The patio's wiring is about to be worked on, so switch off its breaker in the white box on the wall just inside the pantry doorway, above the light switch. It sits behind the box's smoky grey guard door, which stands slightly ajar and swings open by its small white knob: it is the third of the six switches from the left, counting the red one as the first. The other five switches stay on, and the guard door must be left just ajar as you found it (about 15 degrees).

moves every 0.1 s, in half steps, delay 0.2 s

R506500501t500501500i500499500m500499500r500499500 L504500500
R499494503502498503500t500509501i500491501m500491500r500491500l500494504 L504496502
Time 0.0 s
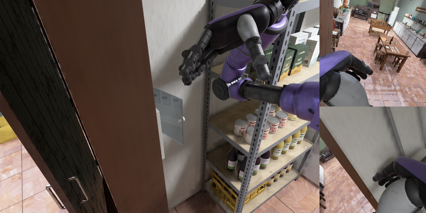C536 R536566373474551418406505534168t526481716i537682718m507683719r478684713l451681680e577635473 L550586203454565561576494564168t526518716i537318718m507317719r478316713l451319680e665615107

R494488506505496508500t500512501i500486501m500488500r500488500l500491505
R485480510509492513500t500515501i500487500m500488500r500488500l500493503
R475474513511490521500t500513500i500489500m500488500r500488500l501496502
R466468517513490527500t500513500i500488500m500488500r500488500l501492504
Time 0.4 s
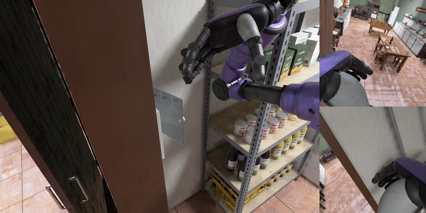C536 R534564374474553419405498530149t526495718i537668720m507671719r478672713l451673684e577636472 L550586203454564561576494564168t526518716i537318718m507317719r478316713l451319680e665615107

R461464520512492533500t500513500i500488500m500488500r500488500l500489504
R460462523510496534500t500513500i500488500m500488500r500488500
R460462526507498536500t500512500i500488500m500488500r500488500l500493503
R461462528503502538500t500510500i500488500m500488500r500488500l500490501
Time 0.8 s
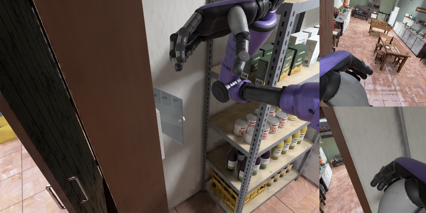C536 R525557377469556423405475520116t526512718i537652719m507656719r478656713l452659690e577639471 L550586203454565561576494564168t526518716i537318718m507317719r478316713l451319680e665615107

R459466529503504538500t500510500i500488500m500488500r500488500l500486501
R460468530502506539500t500509500i500488500m500488500r500488500l500489500
R460468530500506540500t500509500i500488500m500488500r500488500l500490500
R462470529499508539500t500509500i500488500m500488500r500488500l500490500e512564474
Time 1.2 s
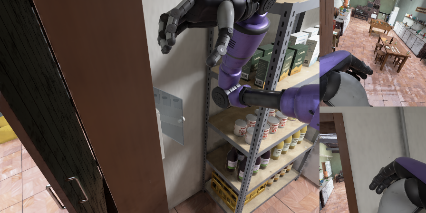C536 R515550382457552426414452516091t526523718i537639719m507642719r478642713l452645691e577644468 L550586203454565561576494564168t526518716i537318718m507317719r478316713l451319680e665615107

R463472528498510537500t500509500i500488500m500488500r500488500l500489500
R468476528496512538500t500509500i500495500m500488500r500489500l500490500
R470480527496512538500t500509500i500495500m500495500r500495500l500490500
R470484524496514538500t500499500i500498500m500500499r500497500l500495500
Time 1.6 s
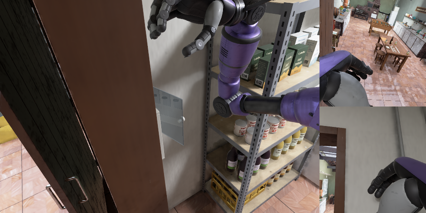C536 R504542389440538430433427518061t526536718i537622719m507624719r478624713l452631691e578658461 L550586203454565561576494564168t526518716i537318718m507317719r478316713l451319680e665615107

R472486523496514538500t500506499i500493499m500498499l500497500
R477490520495514537500t500503500i500499500m500498500
R479492519495516537500r500499500
R482496516495516537500t500503500i501500500
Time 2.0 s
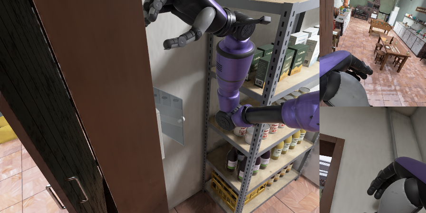C536 R496538394425521437457412522051t527542717i537618719m507621719r478622713l452625691e580673452 L550586203454565561576494564168t526518716i537318718m507317719r478316713l451319680e665615107

R485500514497516535500t501511498i500494499m500497500
R488506510496516534500t500501500i500501500m500499500
R491512508496518534500
R495518503496518534500m500501500
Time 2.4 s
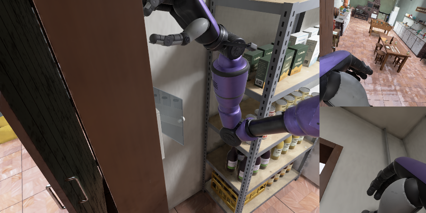C536 R492537397416502445481405525042t527549716i537616719m507619719r478621713l452625691e582684442 L550586203454565561576494564168t526518716i537318718m507317719r478316713l451319680e665615107

R500522500497518533500
R505528497496518531500
R510534494498518530500
R514544489500520529500
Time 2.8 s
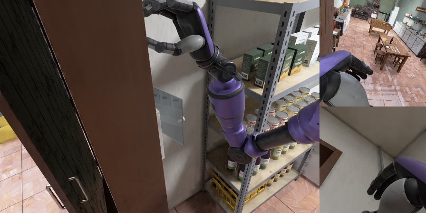C536 R490540398411477461512405527050t527544718i537620719m507620719r478621713l452625691e592702422 L550586203454565561576494564168t526518716i537318718m507317719r478316713l451319680e665615107

R519554485500520526500
R530566481499520524500
R539578475501520523500
R547588472503518519500
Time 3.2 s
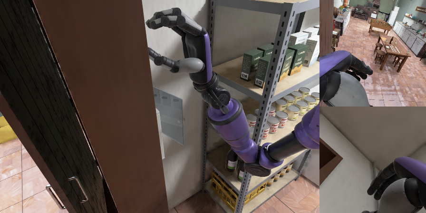C536 R494550395413457478538411523050t527544718i537620719m507620719r478621713l452625691e611713412 L550586203454565561577494564168t526518716i537318718m507317719r478316713l451319680e665615107

R549590473506516513500
R550590478506512506500
R551590479506510501500
R553592483504508500500
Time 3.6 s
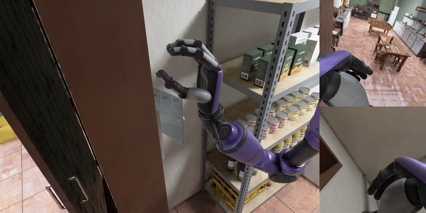C536 R505570391417445494554417515050t527544718i537620719m507620719r478621713l452625691e637718406 L550586203454565561577494564168t526518716i537318718m507317719r478316713l451319680e665615107

R553592487505508497500
R551590494506506494500
R548590497505506492500e589472528
R548592505503508491500e586456564
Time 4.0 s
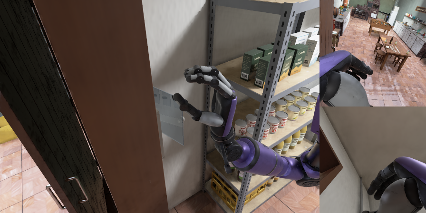C536 R516590388416445502555417508050t527544718i537620719m507620719r478621713l452625691e663717400 L550586203454565561577494564168t526518716i537318718m507317719r478316713l451319680e665615107

R547594510502508489500e579446582
R543592520502508484500e570438590
R539592527503508482500e558434594
R533590536500508478500e546430594
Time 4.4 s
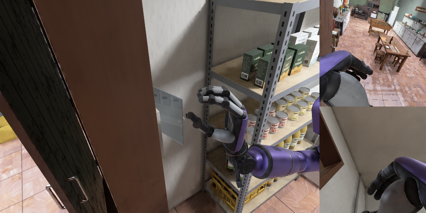C536 R526611391413451510549413504050t527544718i537620719m507620719r478621713l452625691e687704413 L550586203454565561577494564168t526518716i537318718m507317719r478316713l451319680e665615107

R528586547499510477500e531430592
R521578551499512477500e513432591
R515568552498512478500e496436590
R510552546497510481500e488458562
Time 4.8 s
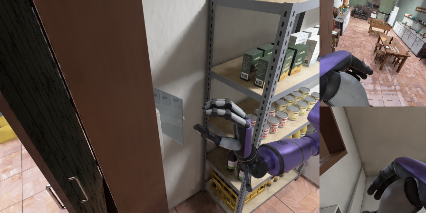C536 R532631400408465517535406501050t527544718i537620719m507620719r478621713l452625691e701685433 L550586203454564561577494564168t526518716i537318718m507317719r478316713l451319680e665615107

R506534534497508485500e491490523
R503518519499506491500e488514496
hold
hold
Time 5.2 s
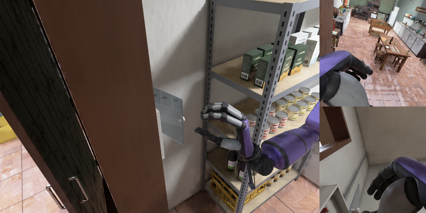C536 R533640407406475522525403500050t527544718i537620719m507620719r478621713l452625691e703675443 L550586203454565561576494564168t526518716i537318718m507317719r478316713l451319680e665615107

hold
hold
hold
R504500502
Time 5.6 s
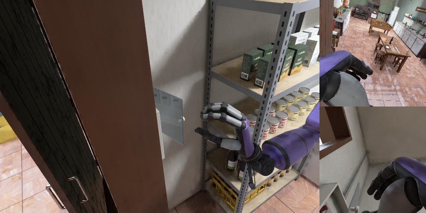C536 R533640408406476523525403500050t527544718i537620719m507620719r478621713l452625691e704675442 L550586203454565561577494564168t526518716i537318718m507317719r478316713l451319680e665615107

R505500504
R506500506
R505500504
hold
hold
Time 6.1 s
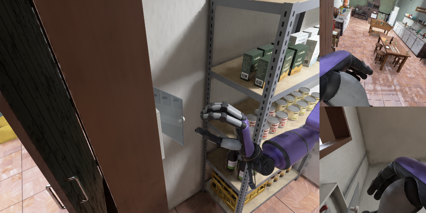C536 R533640408406476523525403500050t527544718i537620719m507620719r478621713l452625691e704675442 L550586203454565561577494564168t526518716i537318718m507317719r478316713l451319680e665615107

R485496507497500502500t500505500i500495500m500495500r500495500l500495500
R467492512494498506500
R454490513491498508500i500495500m500495500r500495500l500495500
R450490515491498508500t500504500i500495500m500495500r500495500l500495500
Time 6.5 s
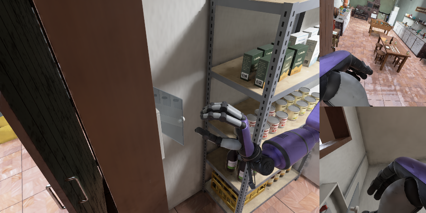C536 R531639408406475523526404502045t527546718i537617719m507617719r478618713l452622691e700678442 L550586203454564561576494564168t526518716i537318718m507317719r478316713l451319680e665615107

R450488515491498508500i500495500l500495500e409562495
R453488516491498508500t499507500i500493500m500493500r500493500l500492500
R458490513492498505500t499511500i500490500m500490500r500490500
R469492511494500502500i500495500m500495500r500495500l500494500
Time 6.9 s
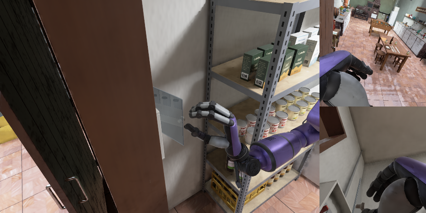C536 R519637411407470522533406509034t527551718i537611719m507611719r478612713l452616691e686688442 L550586203454564561576494564168t526518716i537318718m507317719r478316713l451319680e665615107

R487494506t500504500i500495500m500495500r500495500l500495500
Rt501501499i500499499m500501500r500495500l500493500
R507498503498500501500t501506498i500496499m500499500
R505498504498500501500t502511497i500495498m500499499
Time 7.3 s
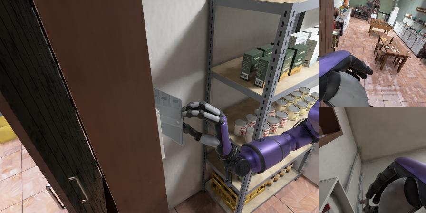C536 R513636413408468523535407512019t526559718i537603720m507603719r478604713l452607691e681691441 L550586203454565561576494564168t526518716i537318718m507317719r478316713l451319680e665615107

R509500511m500498499
R520498520500502500500t502511497
R532498532500504500500t502512497i499493498m500498499r500498500l500498500e501498502
R537498543500506500500e507494503
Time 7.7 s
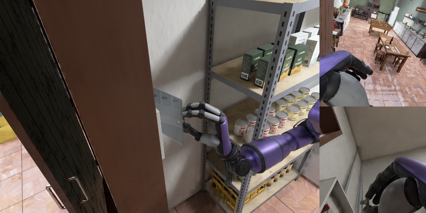C536 R514636414408468523535407513016t526560717i537602719m507602718r478600713l452603691e683690441 L549586203454565561576494564168t526518716i537318718m507317719r478316713l451319680e665615107

R540498551500508500500m500498500e512494500
R541498557498508501500e512496497
R539498561499508503500e509498496
R537500562499510503500e504500495
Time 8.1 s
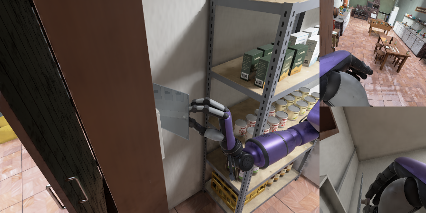C536 R522636424409469526535407511015t526560717i537602719m507600718r478598713l452601691e692683443 L550586203454565561577494564168t526518716i537318718m507317719r478316713l451319680e665615107

R532500558499510503500t501512497e498506494
R526498552498510501500e493512493
R521498544498510501500
R515500531t501508498i500495499
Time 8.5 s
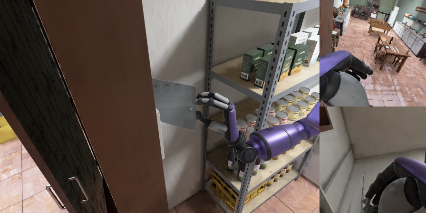C536 R528636436410469530535407509014t526560717i537602719m507600718r478598713l452601691e699676445 L550586203454565561577494564168t526518716i537318718m507317719r478316713l451319680e665615107

R510500520t500503499i500498500
R506500510t500499500i500501500m500501500r500501500l500501500
R503500505498504501500t500498500i500502500m500503500r500503500l500503500
Rt500497500i500504500m500504500r500504500l500504500
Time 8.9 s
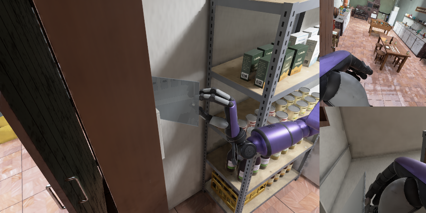C536 R531635442411469532536407508015t526559718i537602719m507600718r478598713l452601691e701675444 L550586203454565561577494564168t526518716i537318718m507317719r478316713l451319680e665615107

Rt500496500i500504500m500505500r500505500l500505500
R504500502t500490500i500511500m500513501r500513500l499517500
Rr500513500l501512500
Rt501494500i500507500r500512500l500511500
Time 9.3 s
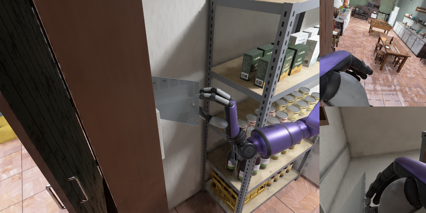C536 R531635442411468534536407508023t526556718i537606719m507604718r478602713l452605691e701677443 L550586203454565561576494564168t526518716i537318718m507317719r478316713l451319680e665615107

Rm500503500
R509500499497498502500r500502500
R525500494491496504500
R542500485484492505500
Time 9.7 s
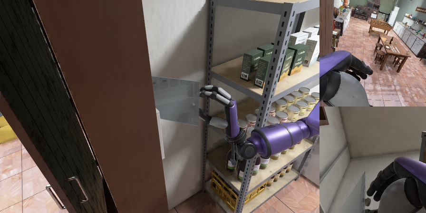C536 R531635442411468534536407508041t526548718i537615719m507615719r478617713l452620692e701677443 L550586203454565561576494564168t526518716i537318718m507317719r478316713l451319680e665615107

R559498477481488507500e515502483
R557498466479486509500e510506482
R540500451478486510500e494528475
R512500433478486510500e457546492
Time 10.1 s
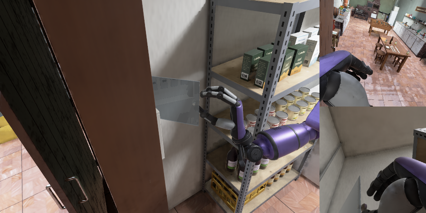C536 R541635438410469531539411523042t526547718i537616719m507616719r478617713l451621692e709673438 L550586203454565561577494564168t526518716i537318718m507317719r478316713l451319680e665615107

R480500418482488509500e417564511
R459498410487490506500e397582499
R452498410489488505500e397594476
R446494416494488502500e401586468
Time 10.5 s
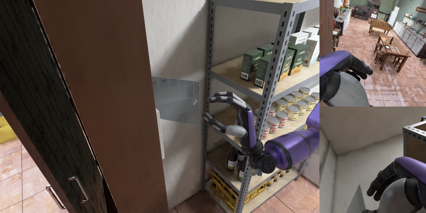C536 R542636424410469530541418539042t526547718i537616719m507616719r478617713l451621692e705679437 L550586203454565561576494564168t526518716i537318718m507317719r478316713l451319680e665615107

R433492429500490496500e400574474
R418488453506492487500e403558486
R407488484512496478500e410540503
R406484508517500475500e423532499
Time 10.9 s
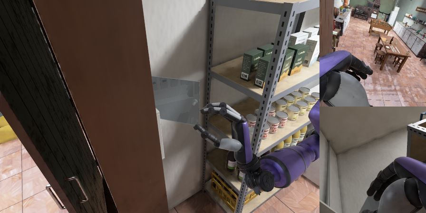C536 R527635405409471529540421546042t526547718i537616719m507616719r478617713l451621692e684699427 L550586203454565561576494564168t526519716i537318718m507317719r478316713l451319680e665615107

R410484522520502473500e434526497
R415486531522504472500e434522504
R419486533523506473500e425520513
R418486536522508474500e416520509
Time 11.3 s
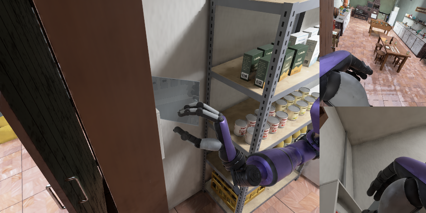C536 R505633407406485529525410535042t526547718i537616719m507616719r478617713l451621692e673703428 L550586203454565561576494564168t526518716i537318718m507317719r478316713l451319680e665615107

R418486536520508475500e406520506
R423486533516508480500e403518508
R436492527511506488500e407518503
R449494524e415514500
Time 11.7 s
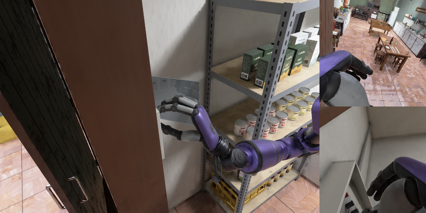C536 R488632413405497532510403520042t526547718i537616719m507616719r478617713l451621692e664704431 L550586203454564561576494564168t526518716i537318718m507317719r478316713l451319680e665615107

R456498521503502501500
R461498520
R468500516
R479504511
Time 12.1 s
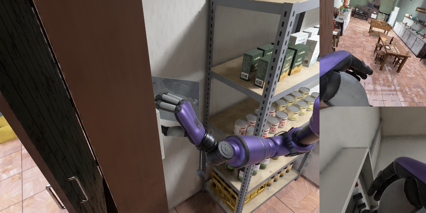C536 R474631419406501534504401515042t526547718i537616719m507616719r478617713l451621692e650705433 L550586203454564561576494564168t526518716i537318718m507317719r478316713l451319680e665615107

R493516507
R502524503
R505530504
R502530503
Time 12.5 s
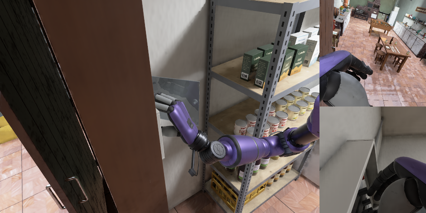C536 R470632420406501534505401515042t526547718i537616719m507616719r478617713l451621692e648705433 L550586203454565561576494564168t526518716i537318718m507317719r478316713l451319680e665615107

R500530504i500499500
R499524503
R501512502i500498500
hold
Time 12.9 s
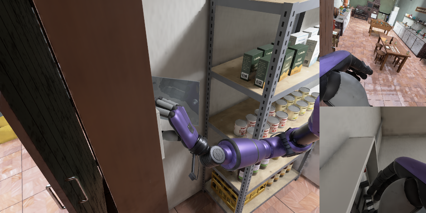C536 R470640420406500535505401515043t526547718i537617720m507616719r478617713l451621692e650705433 L550586203454565561576494564168t526518716i537318718m507317719r478316713l451319680e665615107

hold
hold
R519496497
R537492491e497506492
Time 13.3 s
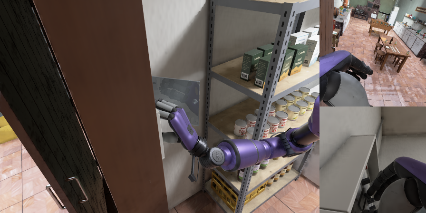C536 R470640420406501535505401515043t526547718i537616720m507616719r478617713l451621692e650705433 L550586203454565561576494564168t526518716i537318718m507317719r478316713l451319680e665615107

R556488483e511506491
R567486478497498502500e521506484
R576490475492496510500e528506477
R583496473487494518500e529506474
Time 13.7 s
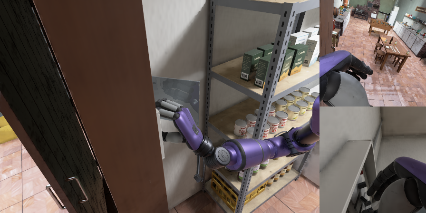C536 R478639417406501534504401515043t526547718i537616720m507616719r478617713l451621692e659704432 L550586203454565561577494564168t526518716i537318718m507317719r478316713l451319680e665615107

R586500471484494522500e526508474
R588500470481492526500e520508475
R587500468480490527500e517508475
R588502470480490527500e514510474
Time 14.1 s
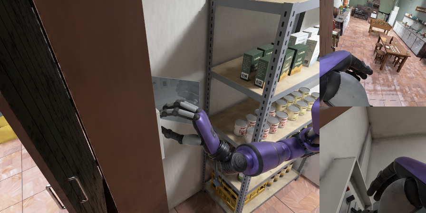C536 R494637411405494531514404524042t526547718i537616720m507616719r478617713l451621692e670703429 L550586203454565561577494564168t526518716i537318718m507317719r478316713l451319680e665615107

R590500473481490526500e511504484
R592500481482492524500e505492511
R595498503485494521500e506476534
R589500528493496519500e520470535
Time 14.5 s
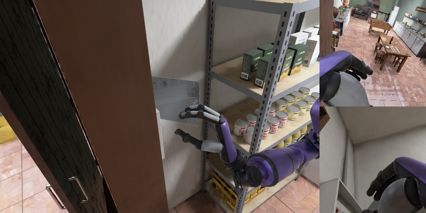C536 R514636404406479527531413540042t526547718i537616720m507616719r478617713l451621692e681701426 L550586203454565561577494564168t526518716i537318718m507317719r478316713l451319680e665615107

R579500556502500511500e533460536
R566500577508504505500
R555500589510508501500
R546502590513510499500
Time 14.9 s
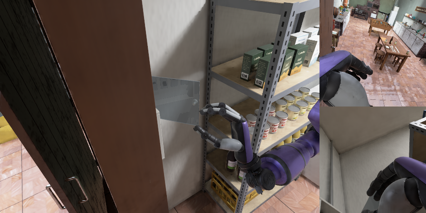C536 R535635411408469526540420545042t527547718i537616720m507616719r478617713l451621692e696684438 L550586203454565561577494564168t526518716i537318718m507317719r478316713l451319680e665615107

R539502582511512498500e517468520
R534502571509512499500e515494493
R525502553504512500500e506518477
R518502536503510501500e493528481
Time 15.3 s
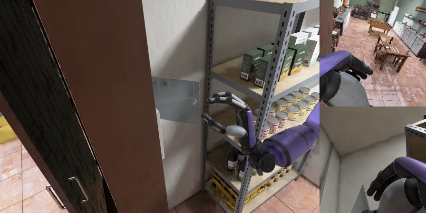C536 R544635429408469525539415536042t527547718i537616720m507616719r478617713l451621692e708668445 L550586203454564561577494564168t526518716i537318718m507317719r478316713l451319680e665615107

R512500519e480534487
R505502508
hold
hold
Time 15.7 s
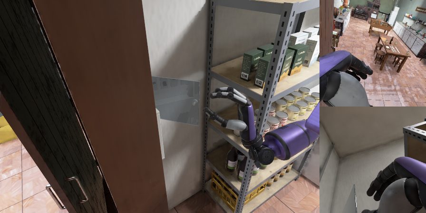C536 R547635435409468527540414531042t527547718i537616720m507616719r478617713l451621692e711667444 L550586203454564561577494564168t526518716i537318718m507317719r478316713l451319680e665615107

R488502508503506498500t500503500i500497500m500497500r500497500l500497499
R474502515509508496500i500498499m499500500
R464502518514508496500i500498500m500498500
R461500520516508495500t500502500i500498500m500499500r500497500l500497500
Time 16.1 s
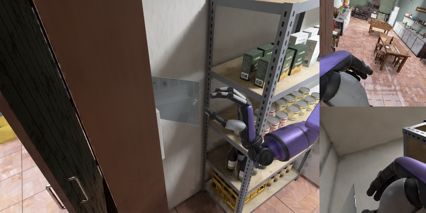C536 R544635436410468530540413529039t527549718i537614720m507615719r478615713l452619691e708670443 L550586203454564561576494564168t526519716i537318718m507317719r478316713l451319680e665615107

R461500520515510493500t500506499i500496500e442528521
R463500519515510493500t499506500i500494500m500494500r500494500l500493500
R469500515513508494500t499510500i500490500m500489500l500490500
R477502512508506495500t500497500i500496500m500489500r500495500l500495500
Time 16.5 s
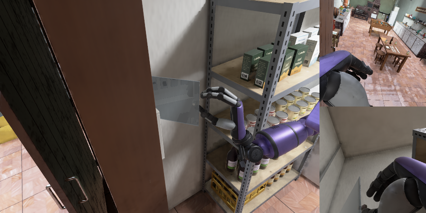C536 R536635439411468532539409517034t527552717i537611719m507614719r478612713l451616691e703672446 L550586203454565561576494564168t526518716i537318718m507317719r478316713l451319680e665615107

R488500508i500495500m500495500r500495500l501496500
Rt501502500i500499500m500501500r500493500l501496500
Rt501511499i500496499m500501500r500497500l500498500
R504500500t501516497i500494498m500499499r500497500l500497500
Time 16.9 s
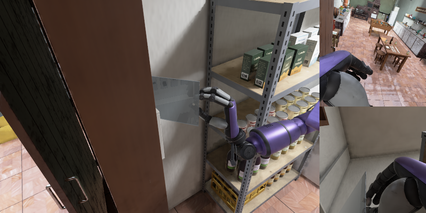C536 R530636442411468534537407508024t526554717i537604719m507603719r478606713l452608691e698673449 L550586203454565561576494564168t526518716i537318718m507317719r478316713l451319680e666615107

R499500491t501513497i499494498r500498500
R494500480500498500500t501512497i499492498m500497499r500497500l500497500
R490498466500496500500
R484498456500494500500r500498500e448534505
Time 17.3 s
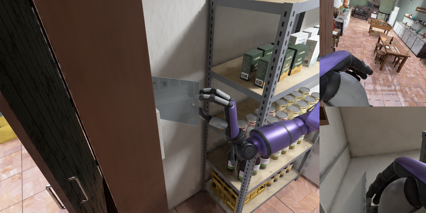C536 R530636440411469534536407509016t526561717i537603719m507603718r478600713l452604691e698674448 L550586203454565561576494564168t526518716i537318718m507317719r478316713l451319680e665615107

R476498449500492500500t502511497i500491497l500499500
R473498446502492499500
R470498446502490499500
R468498447502490499500
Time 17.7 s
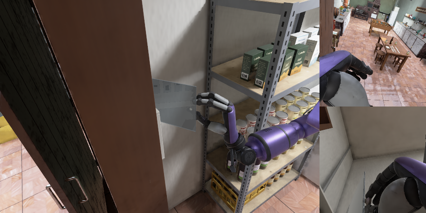C536 R525636430410468531536407510014t526561717i537603720m507601718r478598713l452602691e691680447 L550586203454565561576494564168t526518716i537318718m507317719r478316713l451319680e665615107

R469498451502490499500e428536503
R471498459500490500500e432532506
R477498467e441526505
R485498476502492499500t503507498i499494498e452520503
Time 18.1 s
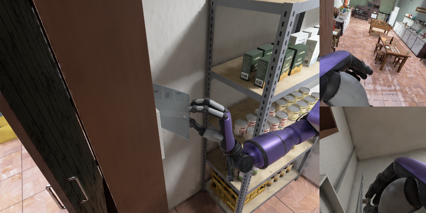C536 R517636418409468527536407512014t525561717i537602719m507601718r478598713l452602691e682687446 L550586203454565561576494564168t526518716i537318718m507317719r478316713l451319680e665615107

R493498485t501503499i500498499e463514502
R500498496t501499500i500501500m500501500r500501500l500501500e469512503
Rt501498500i500502500m500503500r500503500l500503500
R506500501t501497500i500504500m500504500r500504500l500504500
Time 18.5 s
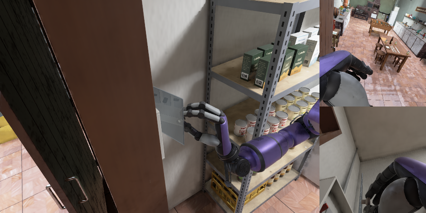C536 R513636413408468524536407512015t524560717i537603719m507601718r478598713l452602691e678688446 L550586203454565561576494564168t526518716i537318718m507317719r478316713l451319680e665615107

Rt501497500i500505500m500505500r500505500l500505500
Rt501489500i500511500m500511501r500513500l501513500
Rt501491500m500511501r500513500l500514500
R512502500m500507501r500511500
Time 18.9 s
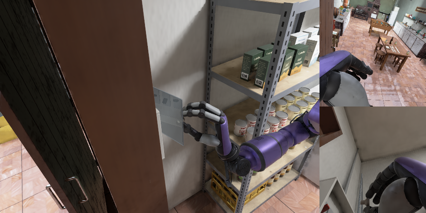C536 R514636413408468523535407512023t525557717i537607719m507605718r478602713l452606691e679687447 L550586203454565561576494564168t526518716i537318718m507317719r478316713l451319680e665615107

R527508497t501491500i500510500m500511500r500513500l500512500
R544516491499500498500t501493500i500507500m500507500r500508500l500508500
R557522485t501487500i500513500m500514500r500514500l500514500
R558530479499500491500t500482500i500517500m500517500r500517500l500515500e531496485
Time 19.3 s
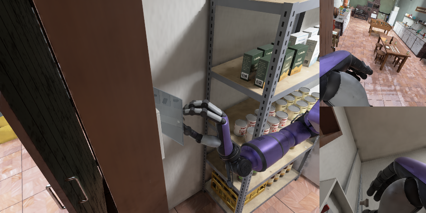C536 R517637412408468523535407513050t526544717i537620719m507620719r478621713l452624691e684686446 L550586203454565561577494564168t526518716i537318718m507317719r478316713l451319680e665615107

R553544475498500482500t500484500i500516500m500516500r500516500e540488484
R550552470498500478500l500509500e543486482
R548558467498500475500e545488478
R544558465499498472500
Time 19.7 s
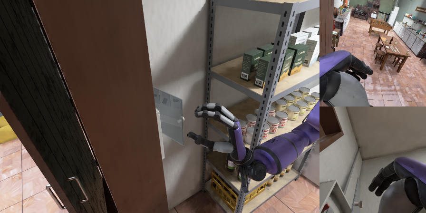C536 R528645407406478524526404514087t526526717i537639719m507639719r478639713l452640691e698679443 L550586203454565561577494564168t526518716i537318718m507317719r478316713l451319680e665615107

R542558466498496471500e525474503
R542558469497496473500e507472522
R538556471498498475500e506484510
R531546475499498479500
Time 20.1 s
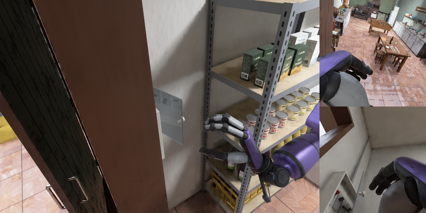C536 R538659400403499525505401516090t526524717i537640719m507640719r478641713l452644691e710670442 L550586203454565561577494564168t526518716i537318718m507317719r478316713l451319680e665615107

R523532480499496484500e495502503
R514520489498496489500e478508517
hold
hold
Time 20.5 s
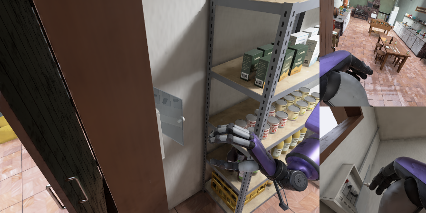C536 R544669394404513525492402517090t526524717i537640719m507640719r478641713l452644691e713665444 L550586203454565561576494564168t526518716i537318718m507317719r478316713l451319680e665615107

hold
hold
hold
hold
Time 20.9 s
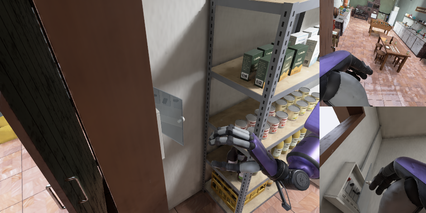C536 R544670394404514524490402517090t526524717i537640719m507640719r478641713l452644691e712664445 L550586203454565561576494564168t526518716i537318718m507317719r478316713l451319680e665615107

hold
hold
hold
hold
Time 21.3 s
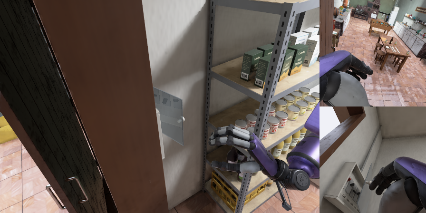C536 R544670394404514524490402517090t526524717i537640719m507640719r478641713l452644691e713664445 L550586203454565561577494564168t526518716i537318718m507317719r478316713l451319680e665615107

hold
hold
hold
hold
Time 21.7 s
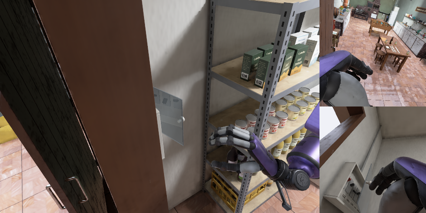C536 R544670394404514524490402517090t526524717i537640719m507640719r478641713l452644691e713664445 L550586203454565561577494564168t526518716i537318718m507317719r478316713l451319680e665615107

hold
hold
hold
hold
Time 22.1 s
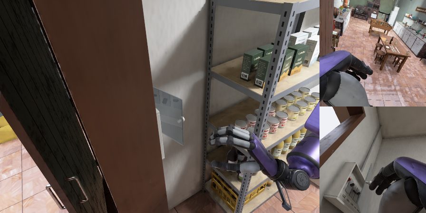C536 R544670394404514524490402517090t526524717i537640719m507640719r478641713l452644691e712664445 L550586203454565561576494564168t526518716i537318718m507317719r478316713l451319680e665615107

done
